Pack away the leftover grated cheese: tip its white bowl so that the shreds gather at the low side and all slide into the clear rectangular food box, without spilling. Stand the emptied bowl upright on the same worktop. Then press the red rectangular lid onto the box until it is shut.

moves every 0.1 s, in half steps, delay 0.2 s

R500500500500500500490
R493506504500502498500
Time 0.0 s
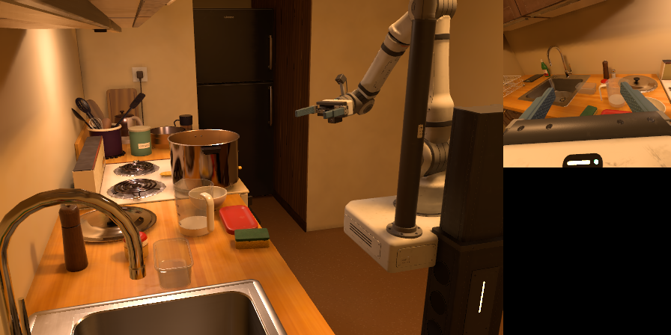C517 R543558581420507441442509581110e621483563

R481514510501506496480
R461526517500512492500
R440542526499518487481
R426554533500524485500
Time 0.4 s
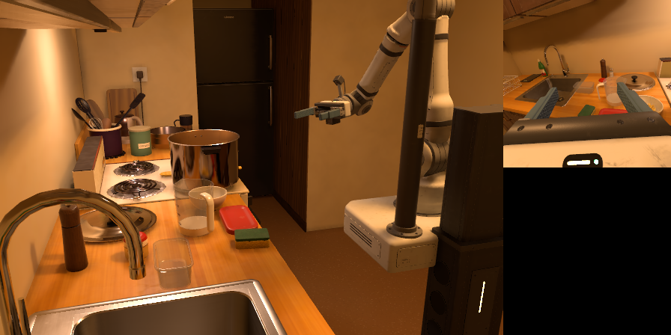C517 R540561582418509443444510582094e620483564

R420558538500526484489
R418560539500526484500
R418560539500526484489
R417560541501528482500
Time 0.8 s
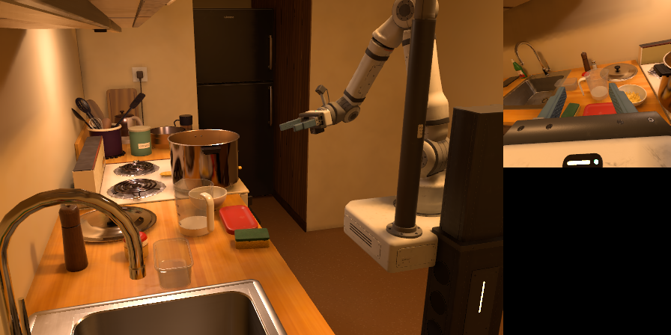C517 R525572589411518457460516590071e613485571

R420560540501528482489
R420560538501528482500
R420562540501526482489
R420560540500526484500
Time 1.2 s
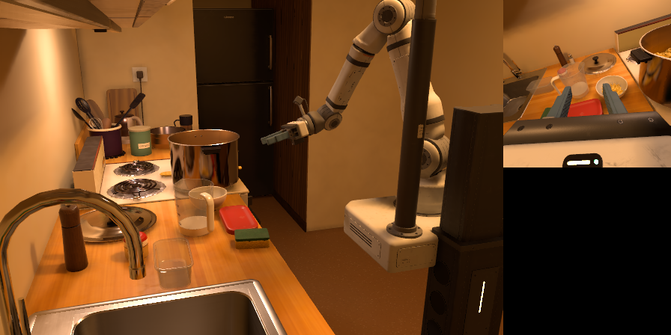C517 R508585598408530474480520596051e601488578

R420560540500528484500
R420560540501528482500
R420560540501528482500
R424558539500526484500
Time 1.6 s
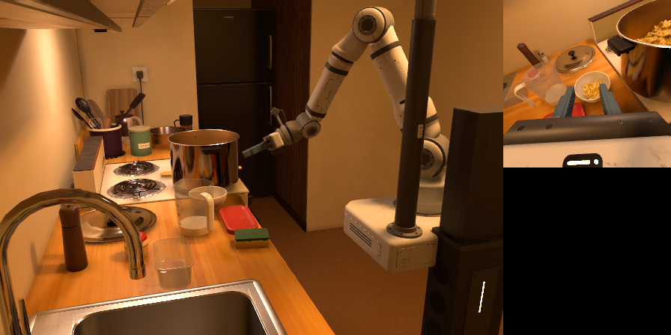C517 R491598606409542492501521598041e588494582

R429556538500526484500
R441546530500522485500
R458532520501514490500
R476516513501508496500
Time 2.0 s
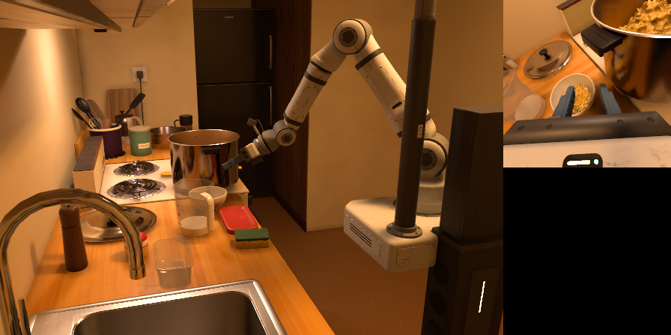C517 R475611614415553508521520596041e574502583

hold
hold
hold
hold
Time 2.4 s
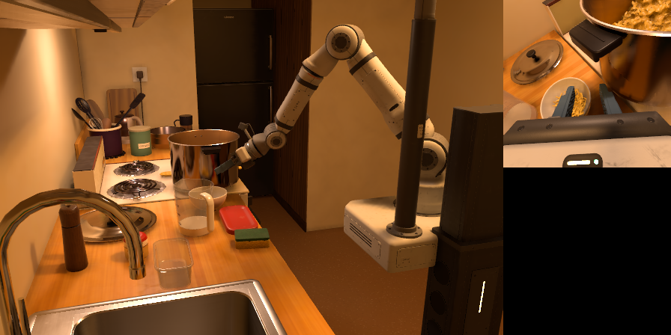C517 R471614616417555512527519594041e568506584

R494516500500500500497
R488534499500500500491
R478552497
R474558496500500500491
R474554496
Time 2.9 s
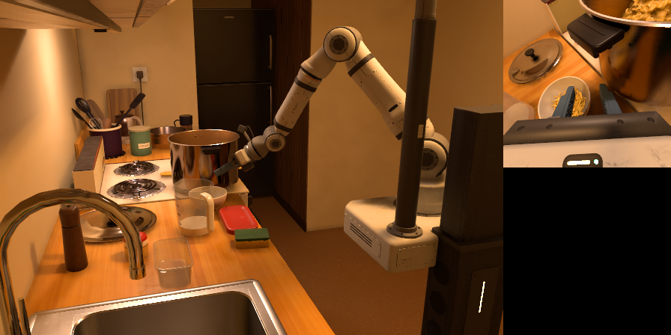C517 R470617616418555512527519594037e566508584

R478544497
R484530498
R492518500
hold
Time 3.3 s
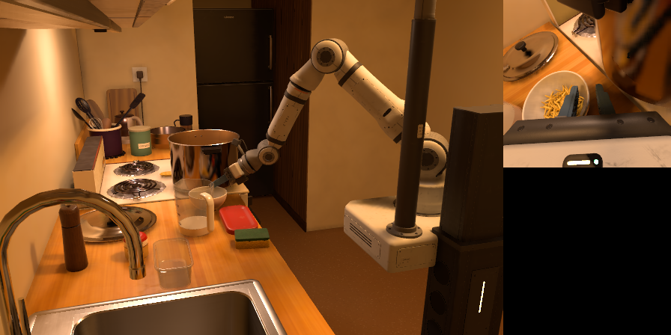C517 R464629615418555512527519594028e558516587

R500502500
R500500500500500500472
hold
hold
hold
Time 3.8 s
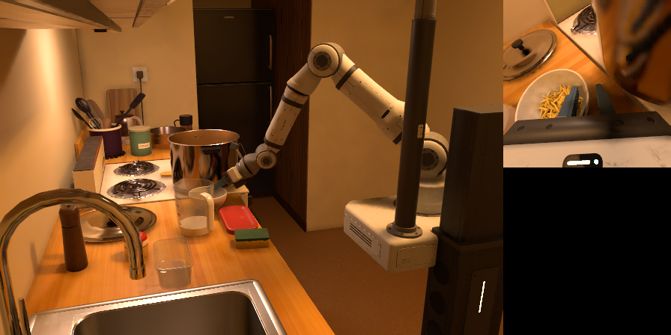C517 R463631615417555512527519594028e556518587

hold
hold
R500494500
R502484500
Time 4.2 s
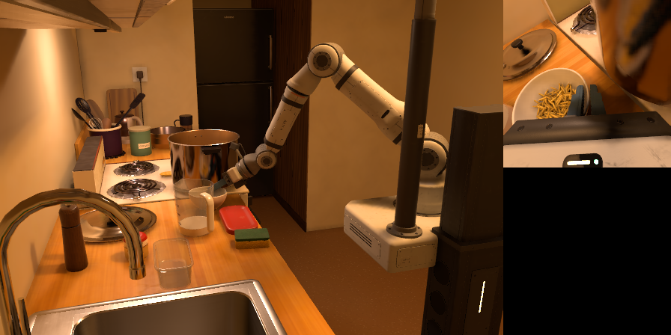C517 R463631615418555512526519595009e556518587

R502468500
R500456500
R500458500
R500474500
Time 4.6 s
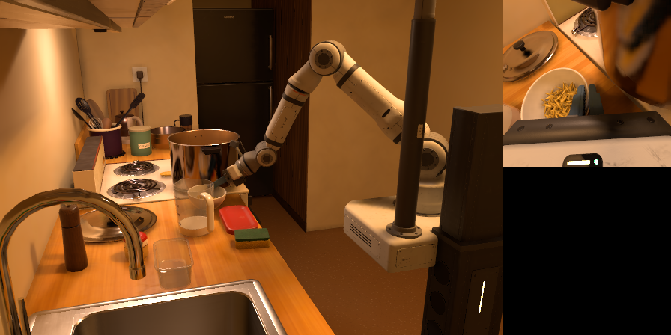C517 R463628615418556512527519594006e558516586

R500488498
hold
hold
hold
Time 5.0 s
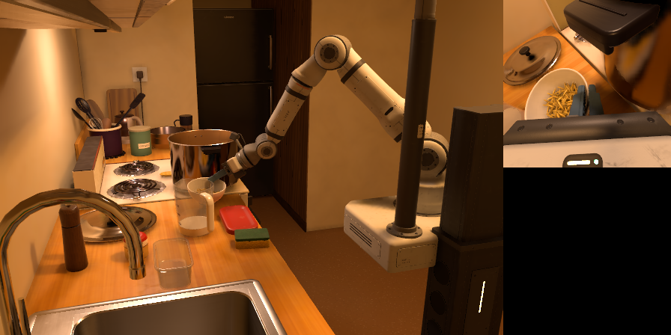C517 R463623615418556512527519595006e560513585

hold
R503482497500496502500
R505462489501488502500
R507436479504478501500
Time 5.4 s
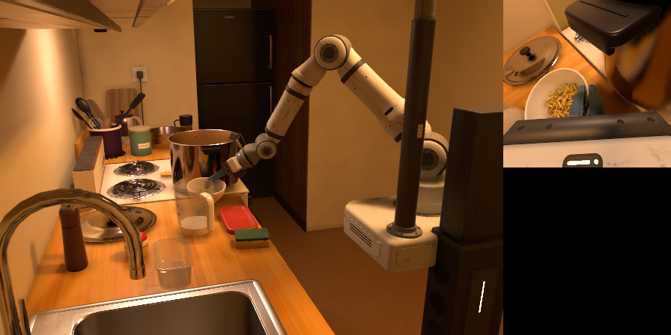C517 R463622615418555512527519595006e560513585

R510418469506472501500
R513406456508464502500
R516406444507460504500
R520412435507458504500
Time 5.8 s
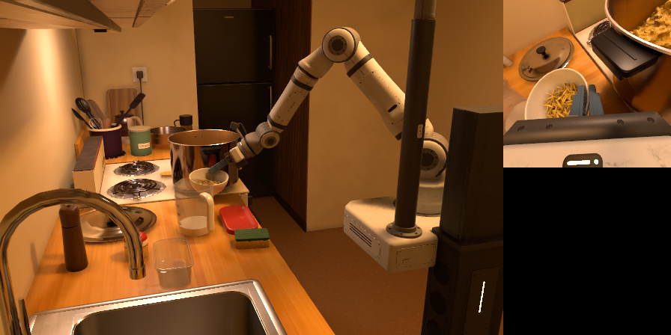C517 R464611611416555502513516598006e567506583

R521420425508456502500
R521432415510454502500
R521446408510452502500
R519460400510452502500
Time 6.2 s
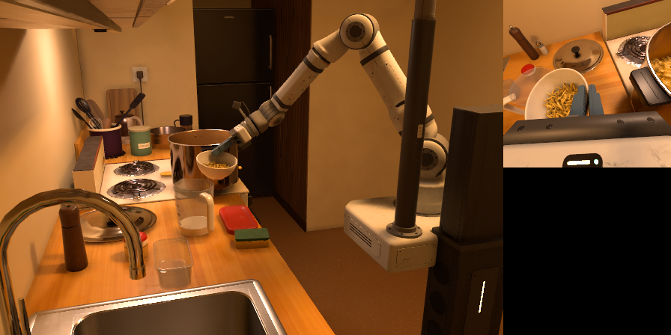C517 R468592598418554480483510598006e578497578

R516470395508454502500
R514480388507454504500
R508486387507454504500
R502490387508456502500
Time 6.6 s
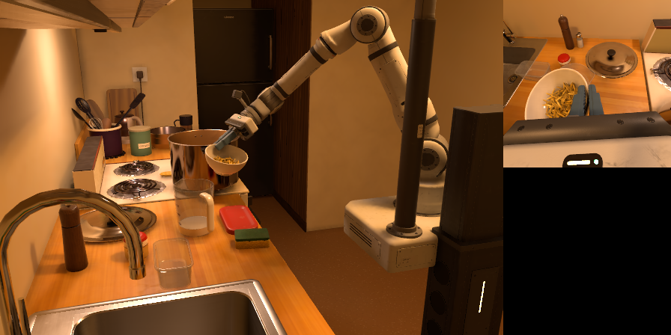C517 R472583577428555458451502587006e583494573

R495492387508458502500
R487492387508460502500
R480494390508460502500
R473496394508462502500
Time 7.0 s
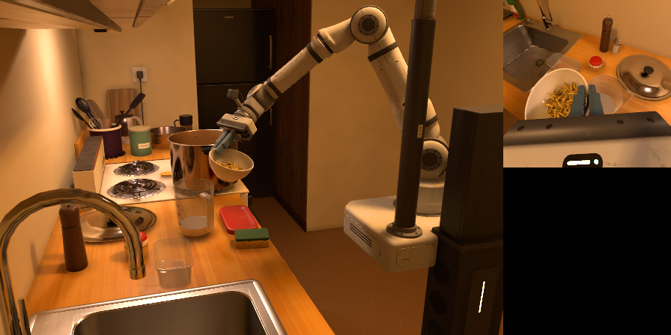C517 R472581554443557441426495567006e580494567

R468496397508464502500
R461496400506466501500
R454496404506466501500
R448498411506468501500
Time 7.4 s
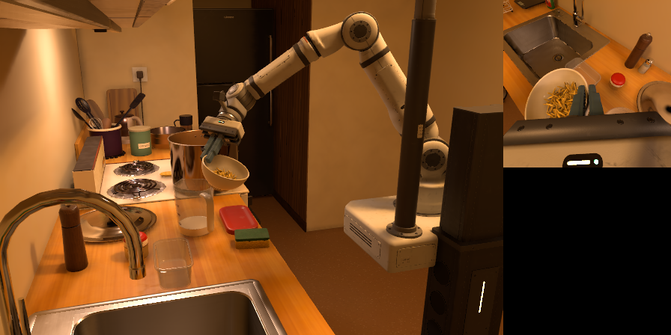C517 R466580531461561431410491543006e571499561

R445498416505470503500
R445500424503474503500
R445504432504476501500
R447508441504478501500
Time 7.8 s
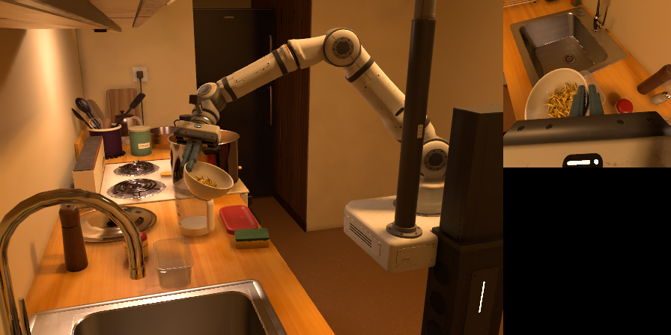C517 R455580511478564427403488519006e557510554

R449516448504480501500
R455532456503484503500
R460548463501486502500
R466560471501490504500
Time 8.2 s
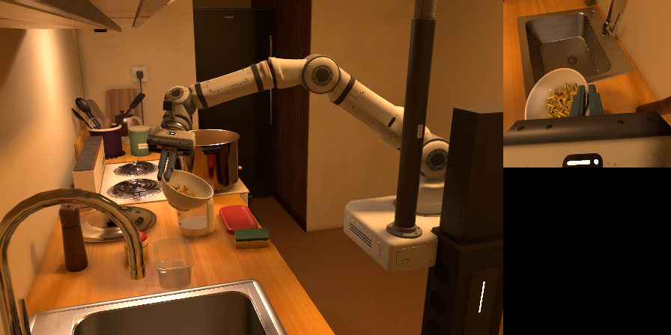C517 R444583498490567426401487502006e542527548

R474562479502494509500
R484544488503496519500
R493520494503498530500
R498500500503500538500
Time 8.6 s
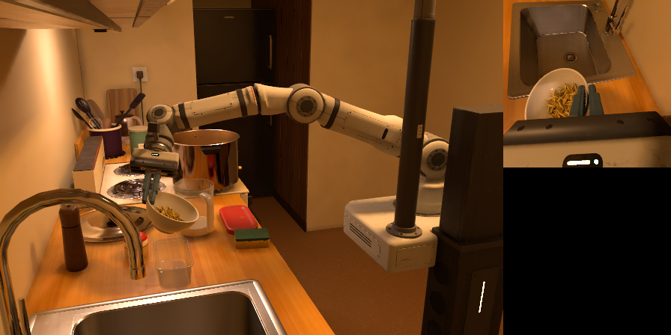C517 R437596491493568427402483493006e533545544

R501492502504500540500
R504490501507500539500
R506490501505500536500
R506492501503500528500
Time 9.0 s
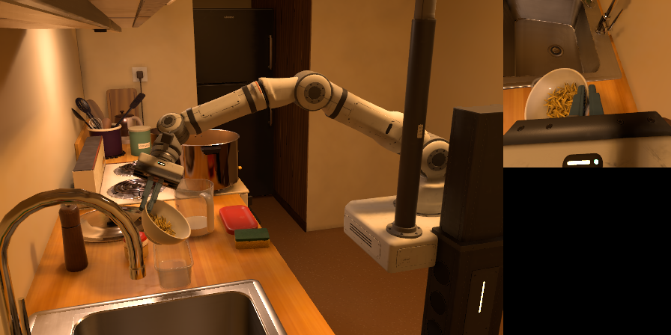C517 R435598490476566429410458492006e539533544

R504494501501500519500
R502496500502500509500
hold
hold
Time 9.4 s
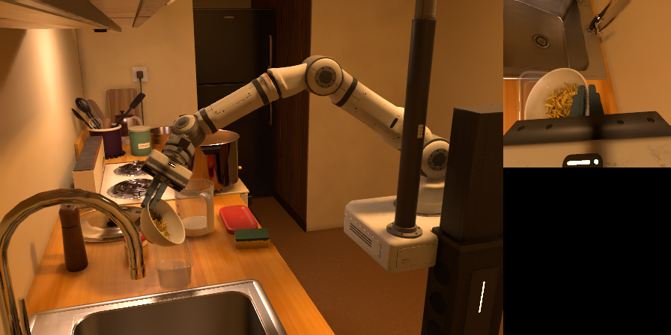C517 R436597491462561431420440490006e544525543

hold
hold
hold
hold
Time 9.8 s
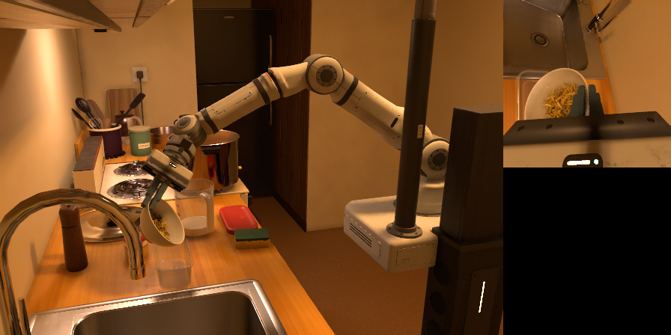C517 R436597491462562431421440490006e545525543

hold
hold
R500498500501500504500
R500498498501500511500
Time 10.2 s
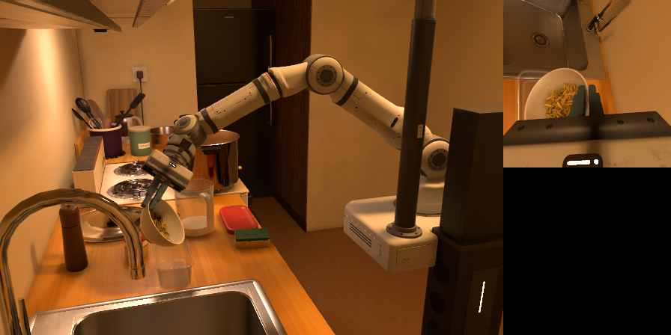C517 R436597491462562431421440490006e545525543

R501494496503500521500
R501492496503500530500
R502492499502498533500
R504494499504498534500
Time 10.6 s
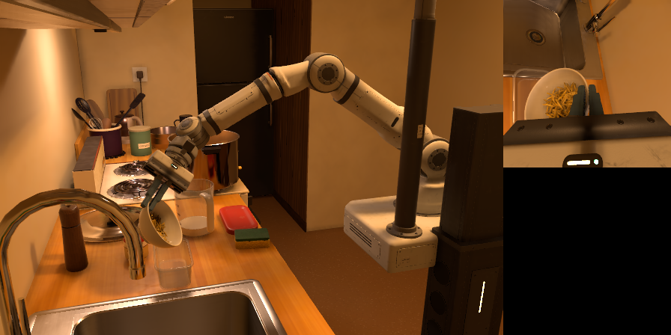C517 R436597490457559432426433489006e546523543

R506494500504500534500
R511494499503500536500
R510494501503500536500
R510496501503500536500
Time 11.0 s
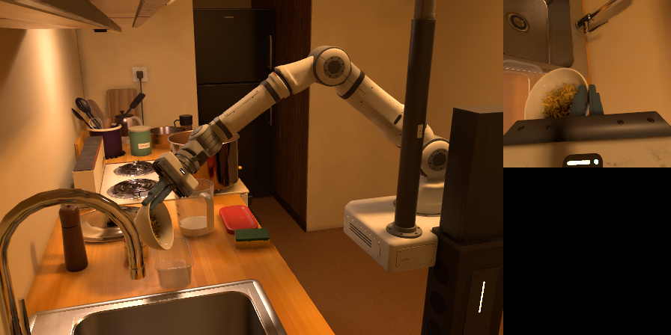C517 R437596490444548433445418487006e549519542

R511496499505500536500
R515496498505500536500
R521496497503500536500
R525498498501500535500
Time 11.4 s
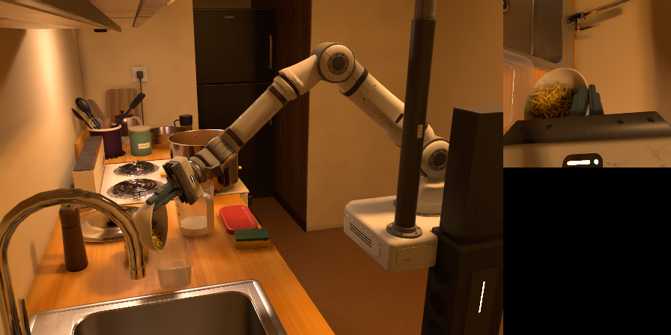C517 R439595490433534434468407484006e551517541

R525498498502500532500
R525500498503500528500
R525500498504500526500
R525502498502500525500
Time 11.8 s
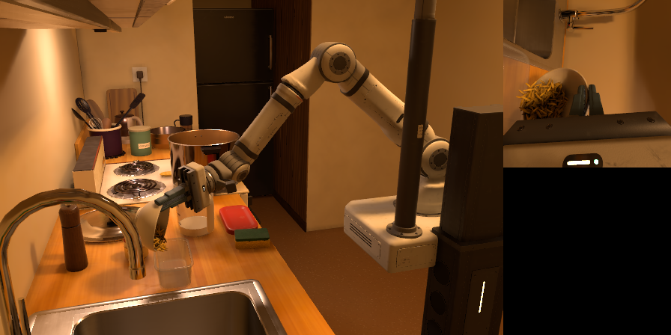C517 R444595489426518435492402482006e552517540

R523504498502500525500
R524506496502500523500
R524506496502500523500
R525506498502500525500
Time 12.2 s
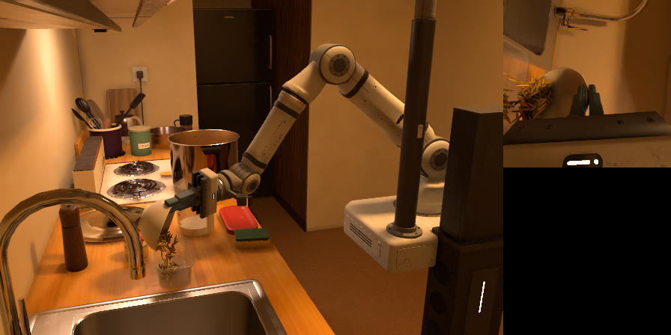C517 R449596489424506435510403480006e551518539

R527508499503500528500
R530508497503500530500
R532502496502500532500
R534500496504500534500
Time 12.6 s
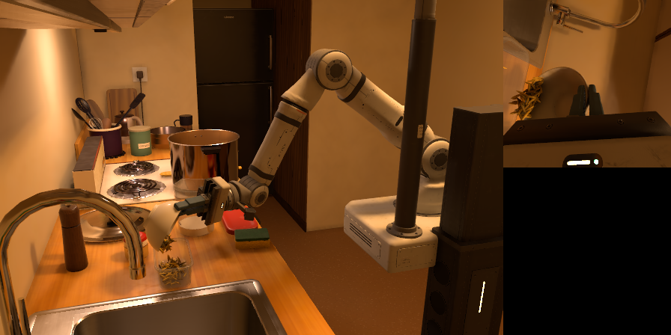C517 R454598488424494436527406477006e548522537

R536496497503498536500
R534494496502498533500
R526494496502500525500
R517496498502500517500
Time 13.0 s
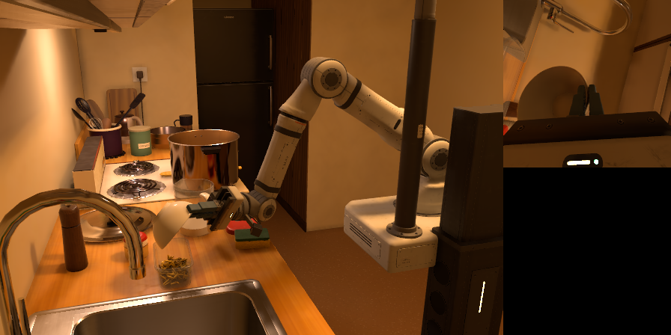C517 R461598487427477435548416475006e545527535

hold
R502498500
R500498500500500502500
hold
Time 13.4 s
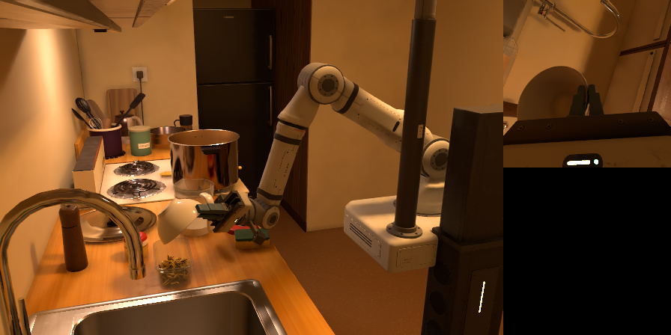C517 R465597487431469435559423474006e543529534

R500498500
hold
hold
R500496498501500502500
hold
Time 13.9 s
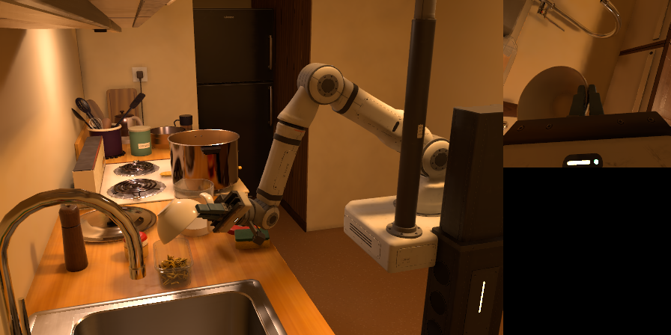C517 R465597487431469435559424474006e543530534

hold
hold
R494496500500500494500
R483494502498500483500
R470488503497498470500
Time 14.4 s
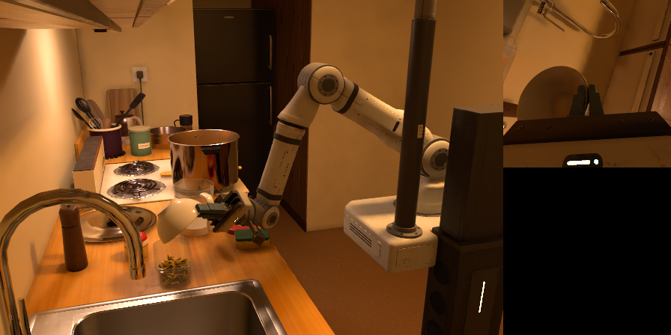C517 R465597486431469434559424474006e543529534

R458482502497498462500
R456466501497496456500
R463452499499496456500
R484432492505490470500
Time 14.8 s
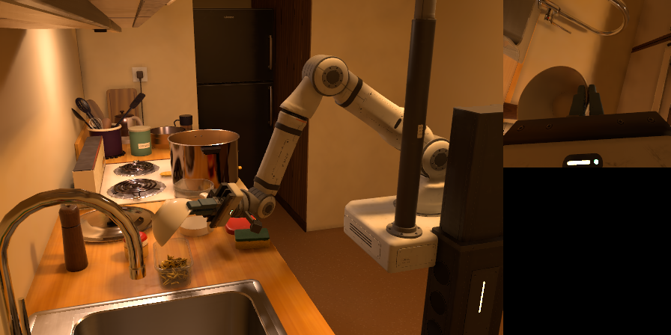C517 R459595487427482434543413476006e547523536

R506418483514484487500
R531414477525476500500
R545418476533470508500
R549438487543470511500
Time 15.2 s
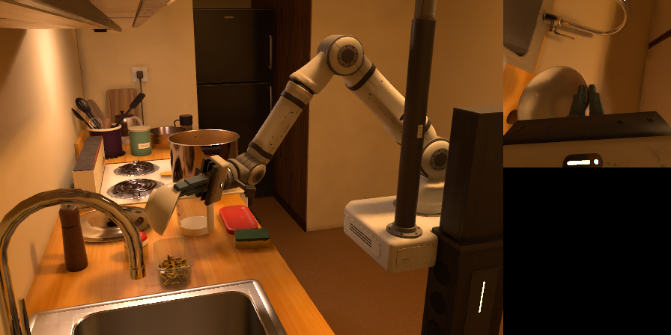C517 R455582485430502429523406475006e557511540

R543462502551474511500
R533490525557480510500
R522510545560486509500
R509528564562492509500
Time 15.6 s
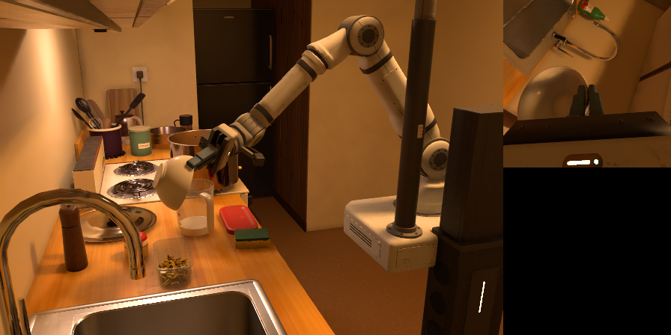C517 R464569482445522419534418455006e570500544

R501536577564494510500
R496536590563496512500
R491536601561498513500
R487532608560500515500
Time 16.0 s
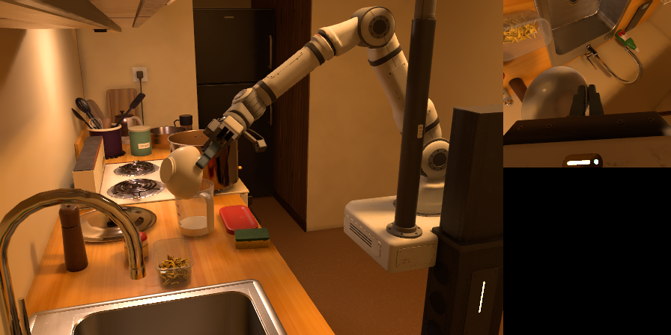C517 R467574494449553432543447427005e577496547

R484528612562498516500
R481520615562496518500
R481512615559494519500
R484504612559490519500
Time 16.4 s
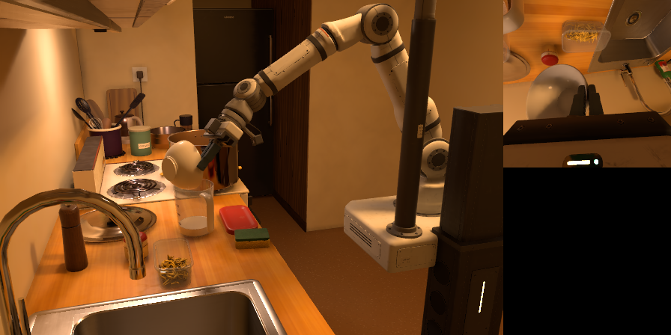C517 R465581517444572459547488413005e580494550

R486498604558486517500
R490496597556484514500
R493498593555482510500
R502504589555480503500
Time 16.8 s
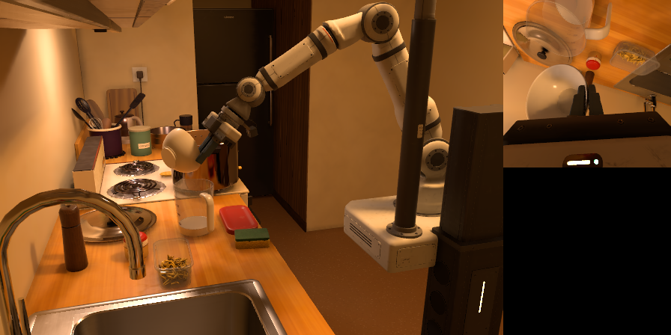C517 R461582540436576487553530421005e581493552

R509512589554480497500
R518524591554482489500
R528532596556486481500
R535542599555488477500
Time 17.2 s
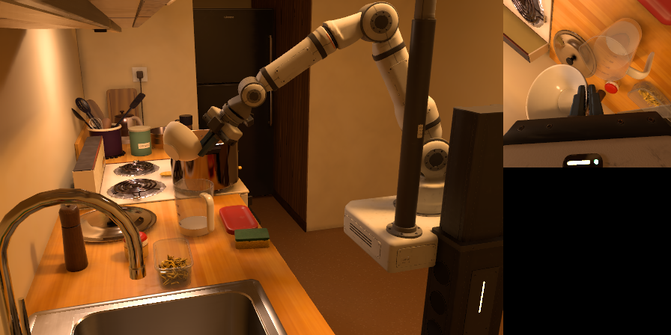C517 R461583559434575507561559447005e582493555

R541548601556490475500
R543552601556492473500
R540554597557492471500
R535564589557492471500
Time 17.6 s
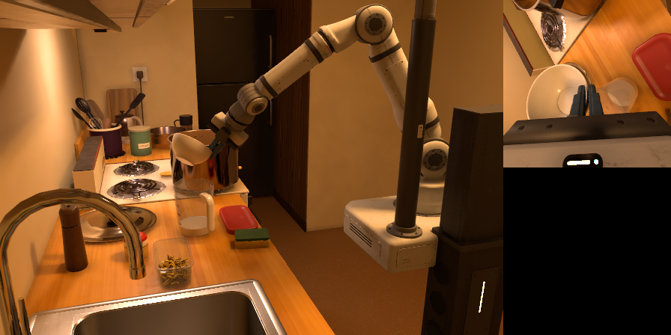C517 R468591580445577531575562479005e579494557

R529572582554488472500
R521582565550484473500
R511590548543482476500
R502590532532482481500
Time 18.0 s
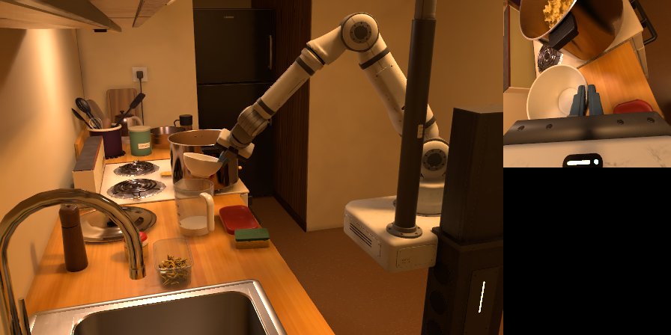C517 R475604599457570558588548508005e570500559

R499586518521486489500
R502568509512492495500
R502550500
R500528498
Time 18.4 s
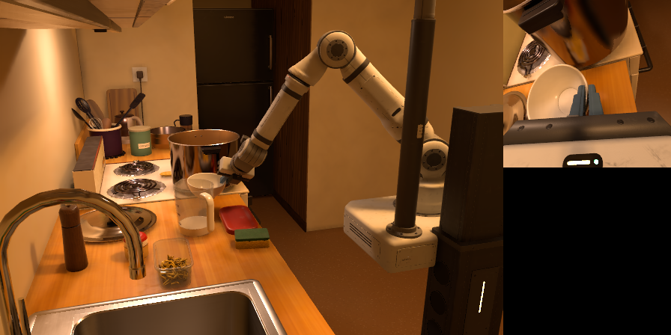C517 R476622607458560568591531529005e556511561

R500516500500500500526
hold
hold
hold
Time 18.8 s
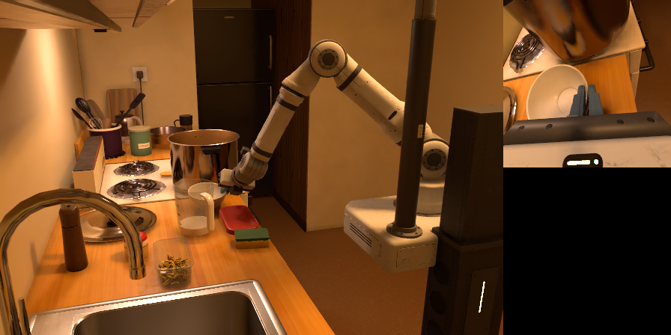C517 R476629607458559569591529530005e551516561

hold
hold
hold
hold
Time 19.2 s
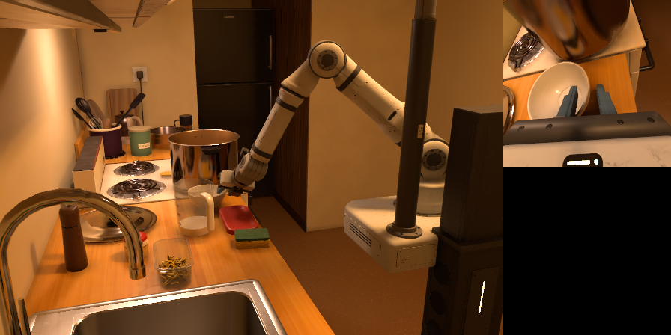C517 R476630607458559569591529530031e551516562

R505488495
R512474493500500500511
R524458485
R533450477500500498535
R547460462500502492500
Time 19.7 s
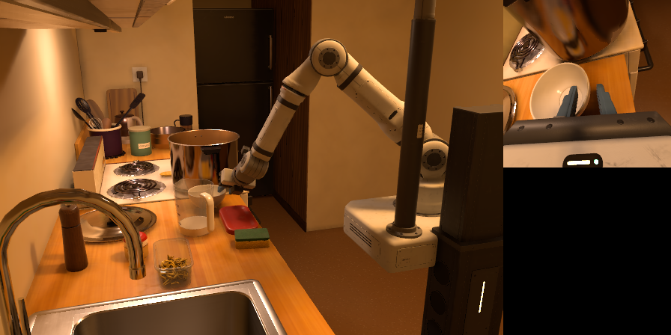C517 R477628606458560569591529530031e553514561

R557480446501502488540
R561502431504504484540
R555518419504506483540
R536524408503506480540
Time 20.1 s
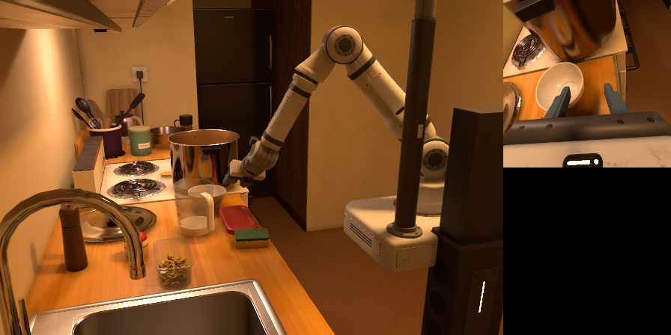C517 R486620598461561569592525530060e561506556

R516524403503506478500
R493522403503506480500
R479522412502506482500
R475516434501504486500
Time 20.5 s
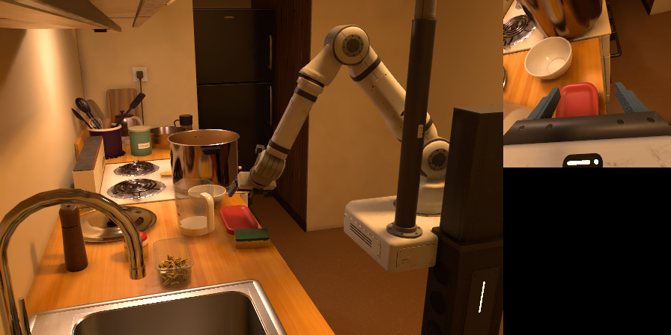C517 R494624579473564572596511527096e560507545

R482510458500502492500
R490502481
hold
R498500500500500500500
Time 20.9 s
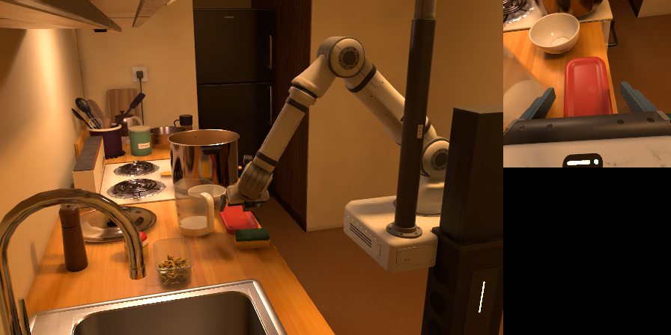C517 R490627565481565574597500524109e555514536

hold
R500500502
R496506516
R495516530
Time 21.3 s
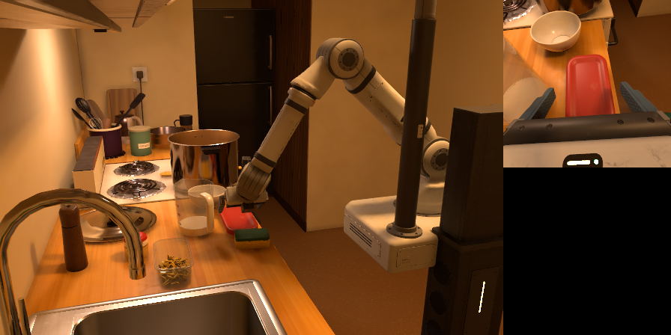C517 R489628564482565574597500524109e555514535

R491528537498500500500
R491538537
R494540525
R498538510
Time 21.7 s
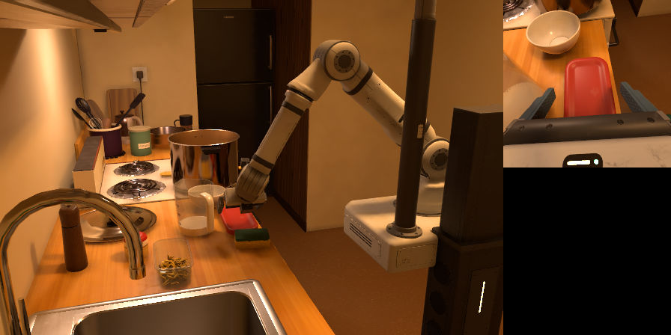C517 R488631569482565573597500524109e553516538

R500528500
R500518498
R500510500
R500502500
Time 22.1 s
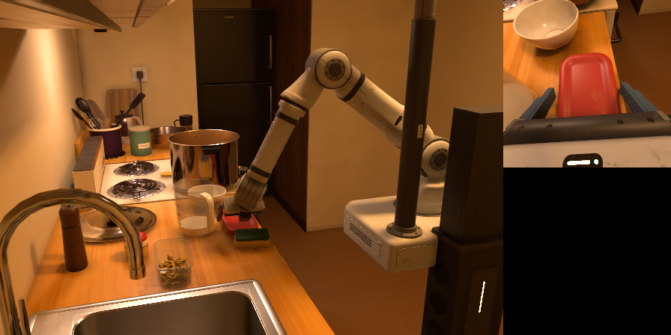C517 R487639572482566573597500524109e548521539

hold
R500498500500500500460
R500500500500500500460
R500500500500500500460
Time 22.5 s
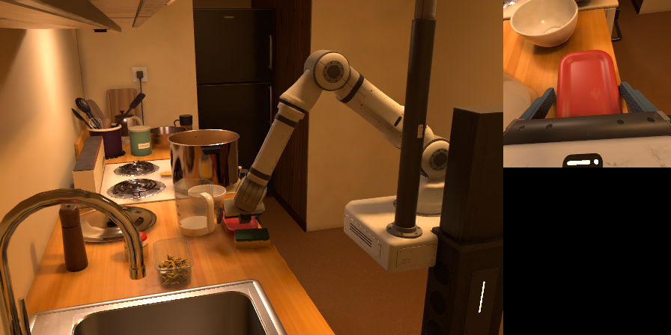C517 R487640572482566573597500524109e548522539

R502500500500500500460
R500500500500500500460
R500500500500500500490
R500496500500500500490
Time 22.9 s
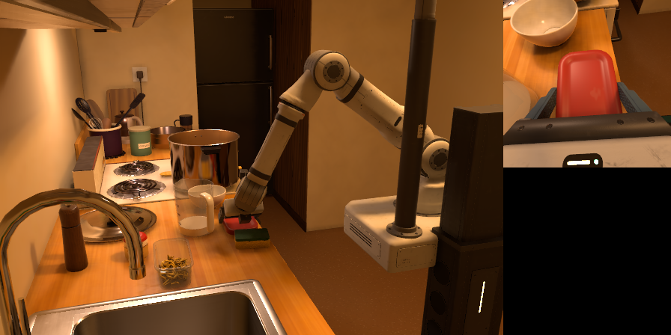C517 R488640572482566573597500524097e548522539

R500480498500500500490
R501464496
R504454491
R506454485
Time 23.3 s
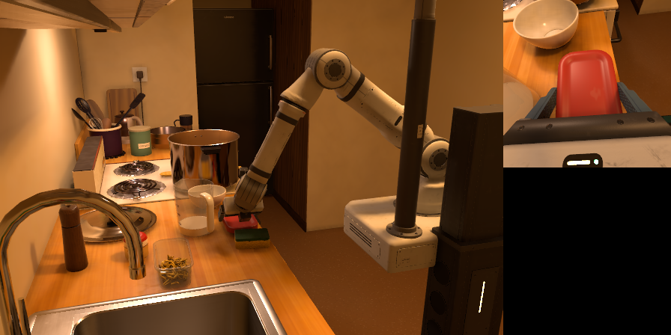C517 R487637572482566573597500524097e548521539

R505470489
hold
hold
R498500500
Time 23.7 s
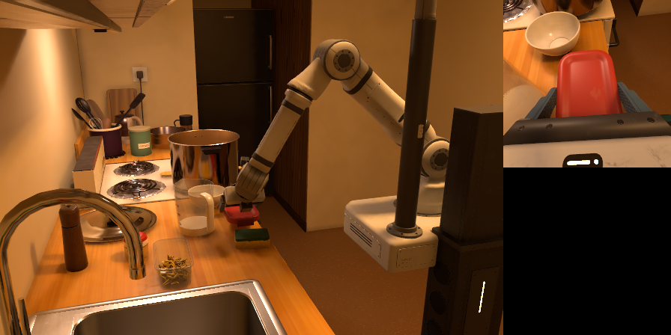C517 R488630570482566573597500524097e553515539

R501498496
R508494485500508500500
R518488471500520500500
R530478448500536502500
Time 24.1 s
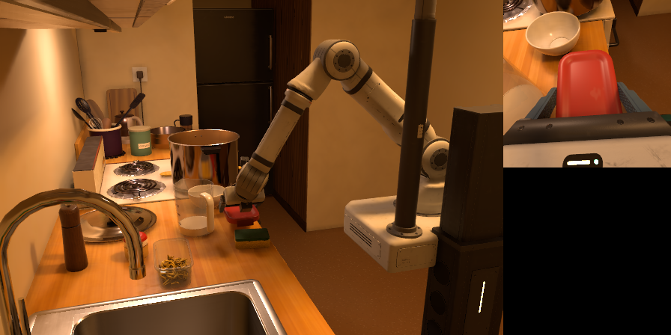C517 R488630569482566573597500523097e553515538

R539470425500550502500
R542466414500558502500
R541468411498562501500
R536470414498564501500
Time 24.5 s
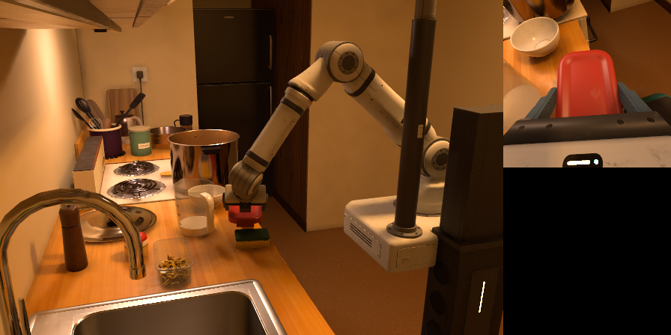C517 R495624557503566575600502495097e554516533

R531470419498564500500
R523472423500564500500
R517476426500564502500
R510480428500566502500
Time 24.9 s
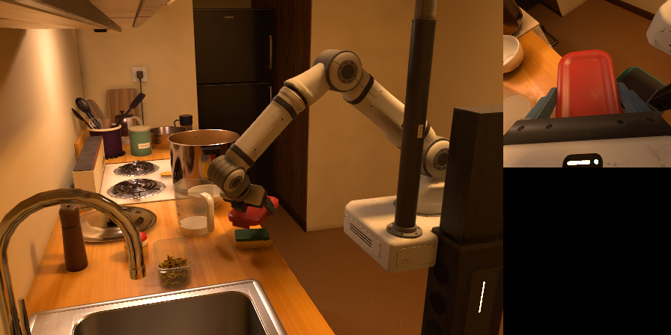C517 R502618539535566566587502451097e552521527

R503482433500566502500
R495484439500564502500
R489486444498564501500
R482488448498564501500
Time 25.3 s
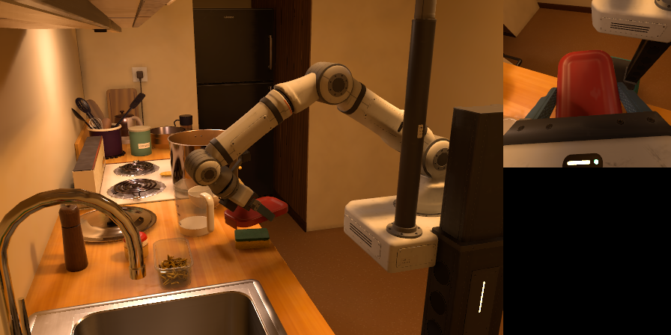C517 R503614524560567543555504417097e546529526

R473492452500566502500
R465496458500566502500
R458498463500564502500
R451500467500564502500
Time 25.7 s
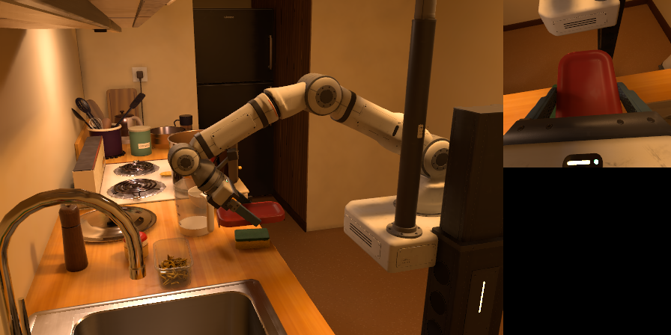C517 R499611512572568511512504401097e541536529

R443502471500566502500
R436506478499566504500
R430508484499564504500
R420510488500564502500
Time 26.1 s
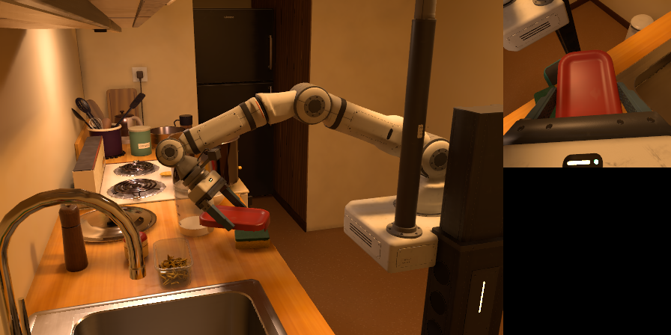C517 R488611505569569478466504406097e536542535

R413512493498566501500
R405516501499566504500
R402518506499566504500
R398520511499562504500
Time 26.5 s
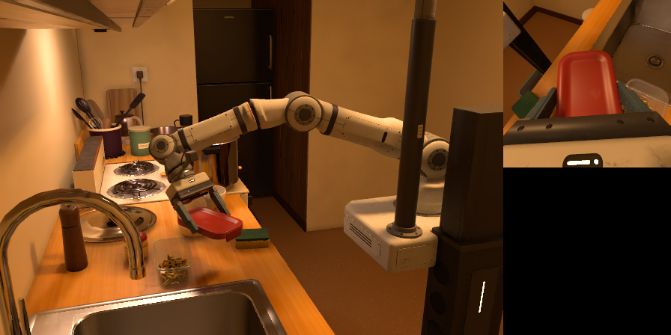C517 R471614503551569449427503431097e532549542

R401520516500558502500
R420518515500546502500
R446512511501530502500
R472506505501516502500
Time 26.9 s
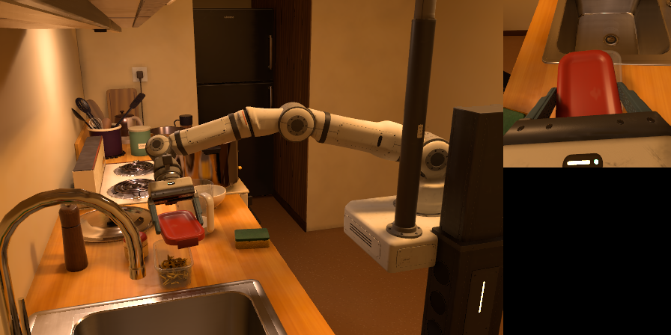C517 R451617505525570433405502467097e529557549

R489502503
hold
hold
hold
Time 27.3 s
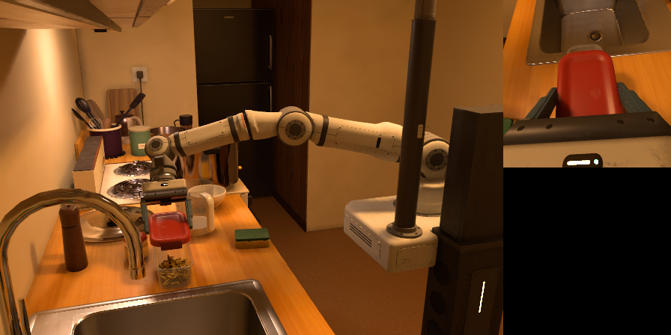C517 R446619506517570431403501477097e528560550

hold
R500500500
R500502500
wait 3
R506500485501500504500
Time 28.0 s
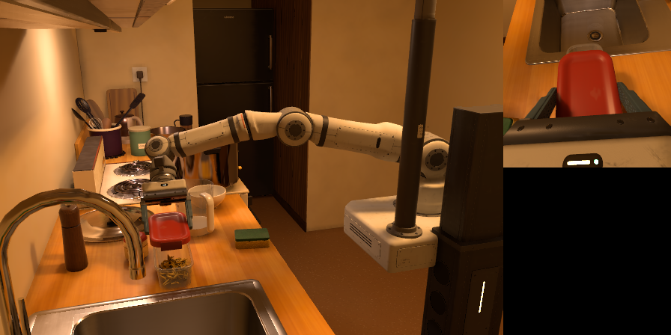C517 R446619506517570431403501477097e528561550

R513500466500500508500
R523500442503500513500
R526502430504500517500
R524502438502500515500
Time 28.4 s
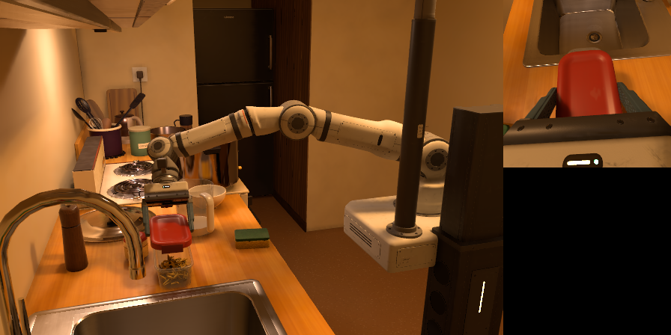C517 R447619502514571431403497477097e529556549

R518502455501500511500
R507512479
R501524496
R500528502
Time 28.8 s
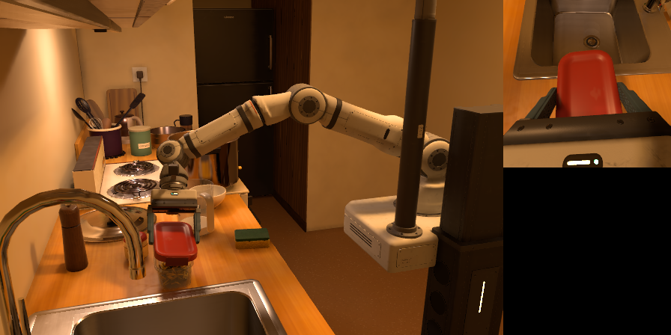C517 R452620490507574433403488477097e534544542

R500522502
R498514501
R494508500
R492504500
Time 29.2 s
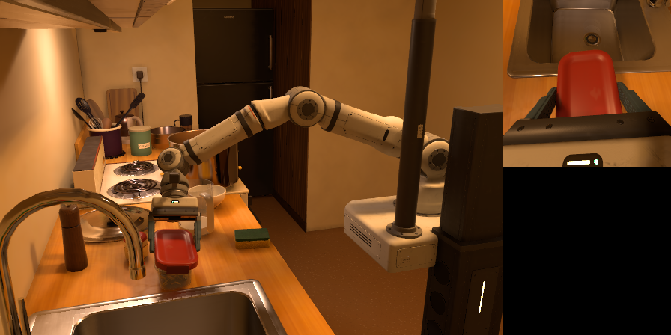C517 R452625490507574433403488477097e533545541

R490500498
R490502498501502496500
R494504500503502488500
R494504500503500486500
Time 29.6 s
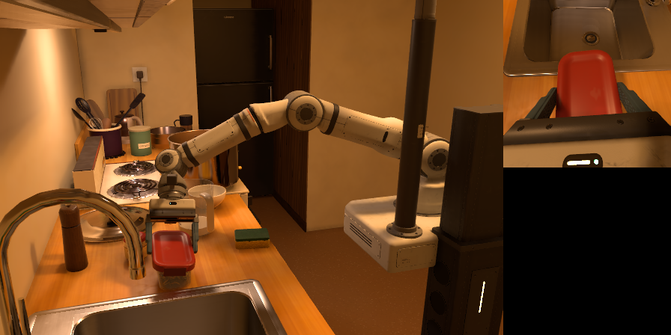C517 R450626490507574433403488477097e532548541

R494504500503500486500
R497504503503502488500
R498502508502502492500
R498500510
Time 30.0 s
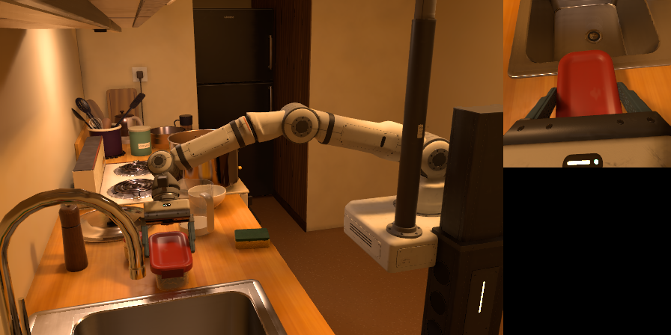C517 R448627490514574435403499478097e530556541

R498500510498500500500
R498502508496500499500
R499504506494500499500
R499504504492500498500
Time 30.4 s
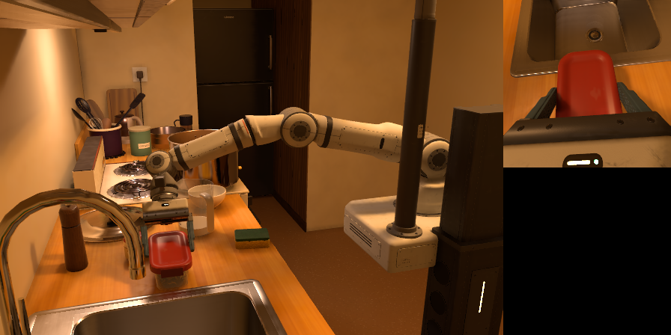C517 R448627492515574434402501478097e529559542

R499504504492500498500
R499506504
R500508502498500500500
hold
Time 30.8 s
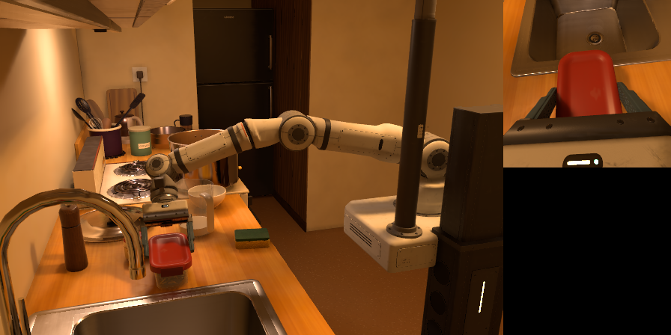C517 R448628493516570431402501478097e528562543

hold
R501514502
R501520502
R500528502
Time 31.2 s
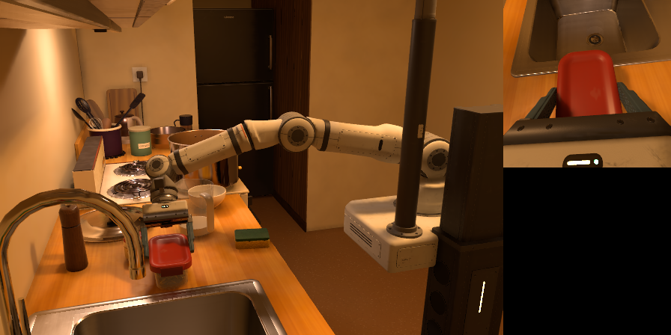C517 R448628493516569430402501478097e528563544

R500532502
R500534502
R500536502
hold
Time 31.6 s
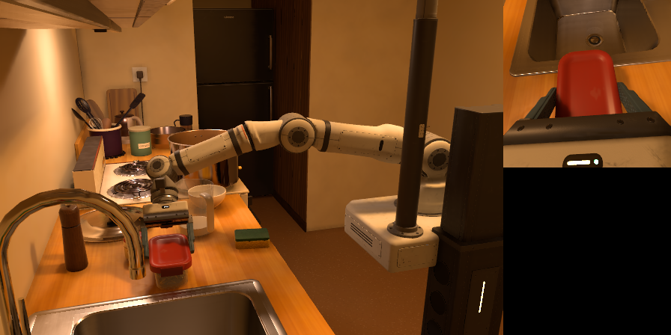C517 R448629493516569429402500478098e527564544

R500528500
R500516500
R502506500502500499500
R502496500
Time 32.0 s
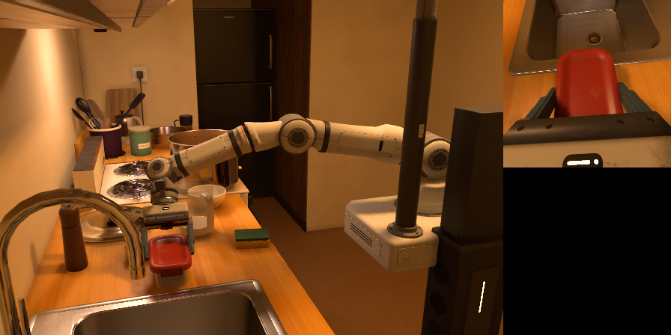C517 R448630493516569429402500478097e527564544

R502486500
R500480500
R500484498
hold
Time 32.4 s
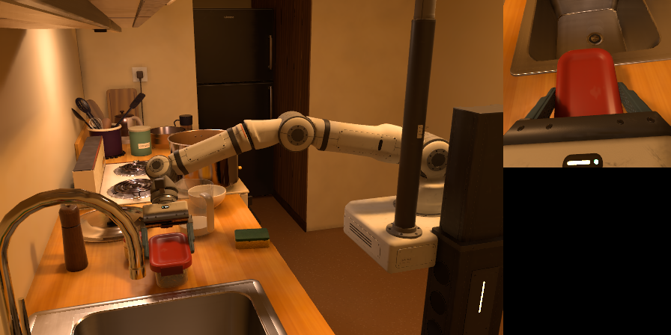C517 R448628493516570430402501478097e528563544

R500496500
hold
hold
R500510500
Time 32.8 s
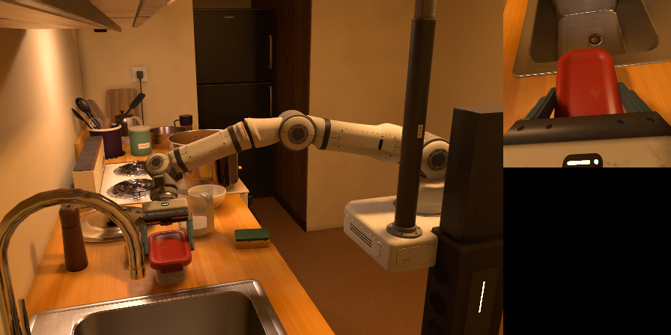C517 R448627493516570430402501478097e528562543

R500518500
R500518500
R500510500500500500513
hold
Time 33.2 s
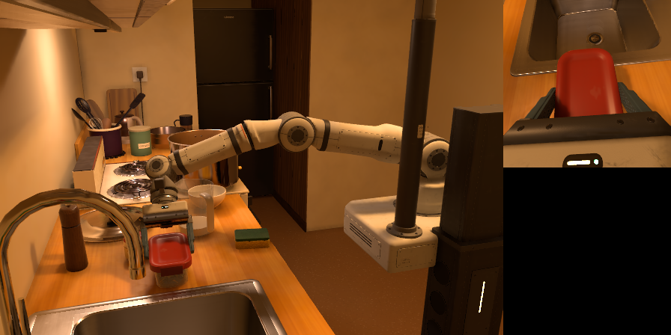C517 R448629493517570430402501478097e528563543

hold
hold
hold
hold
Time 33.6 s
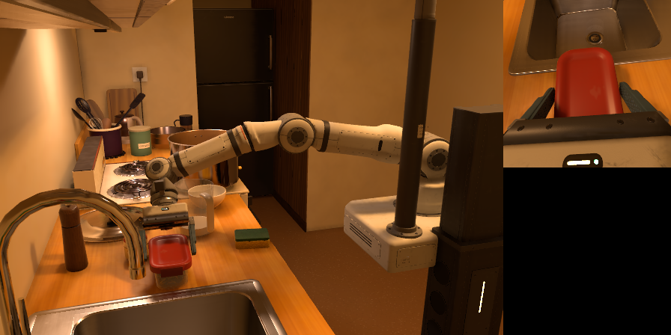C517 R448630493516570430402501478110e528564544

R500498502
R499488506
R498476516
R495456530
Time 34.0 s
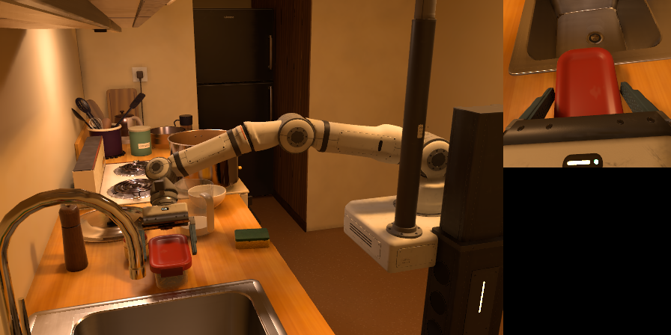C517 R448630493517570430402501478110e527564544

R491440545
R486430556
R487430561
R489446551
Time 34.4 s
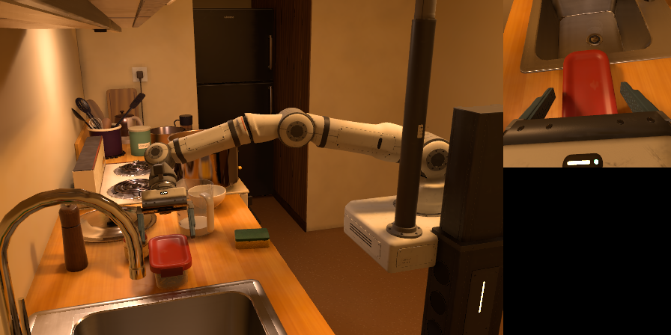C517 R446620500516570430402501478110e528561547

R491462535
R496482517
hold
hold
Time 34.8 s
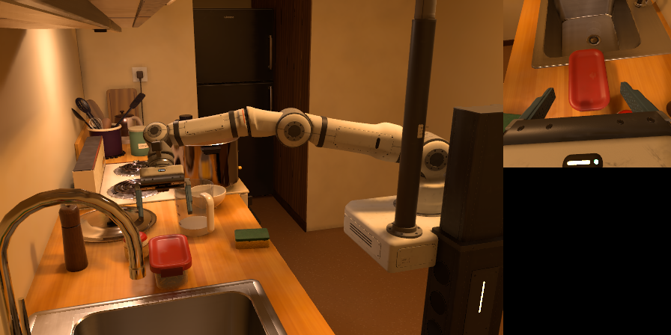C517 R444609510516570430402501478110e527562552

hold
hold
hold
hold
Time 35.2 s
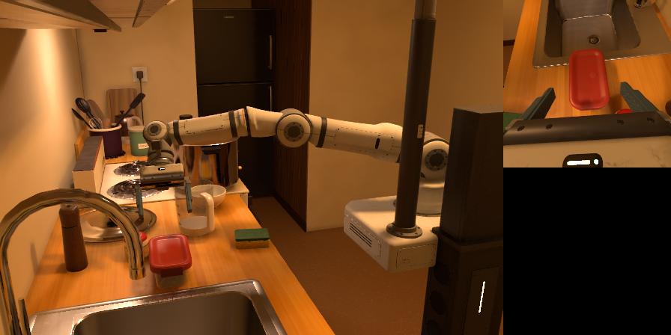C517 R444609510517570430402501478110e527562552

hold
hold
hold
hold
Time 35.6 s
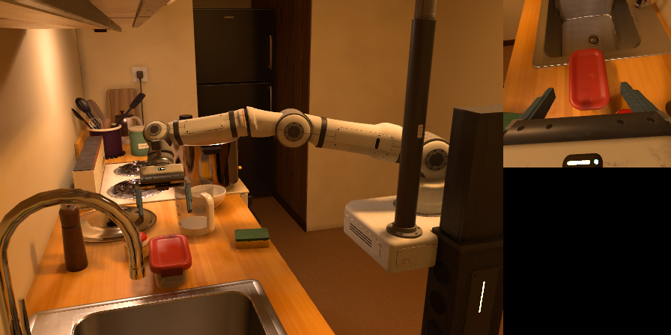C517 R444609510517570430402501478110e527562552

done
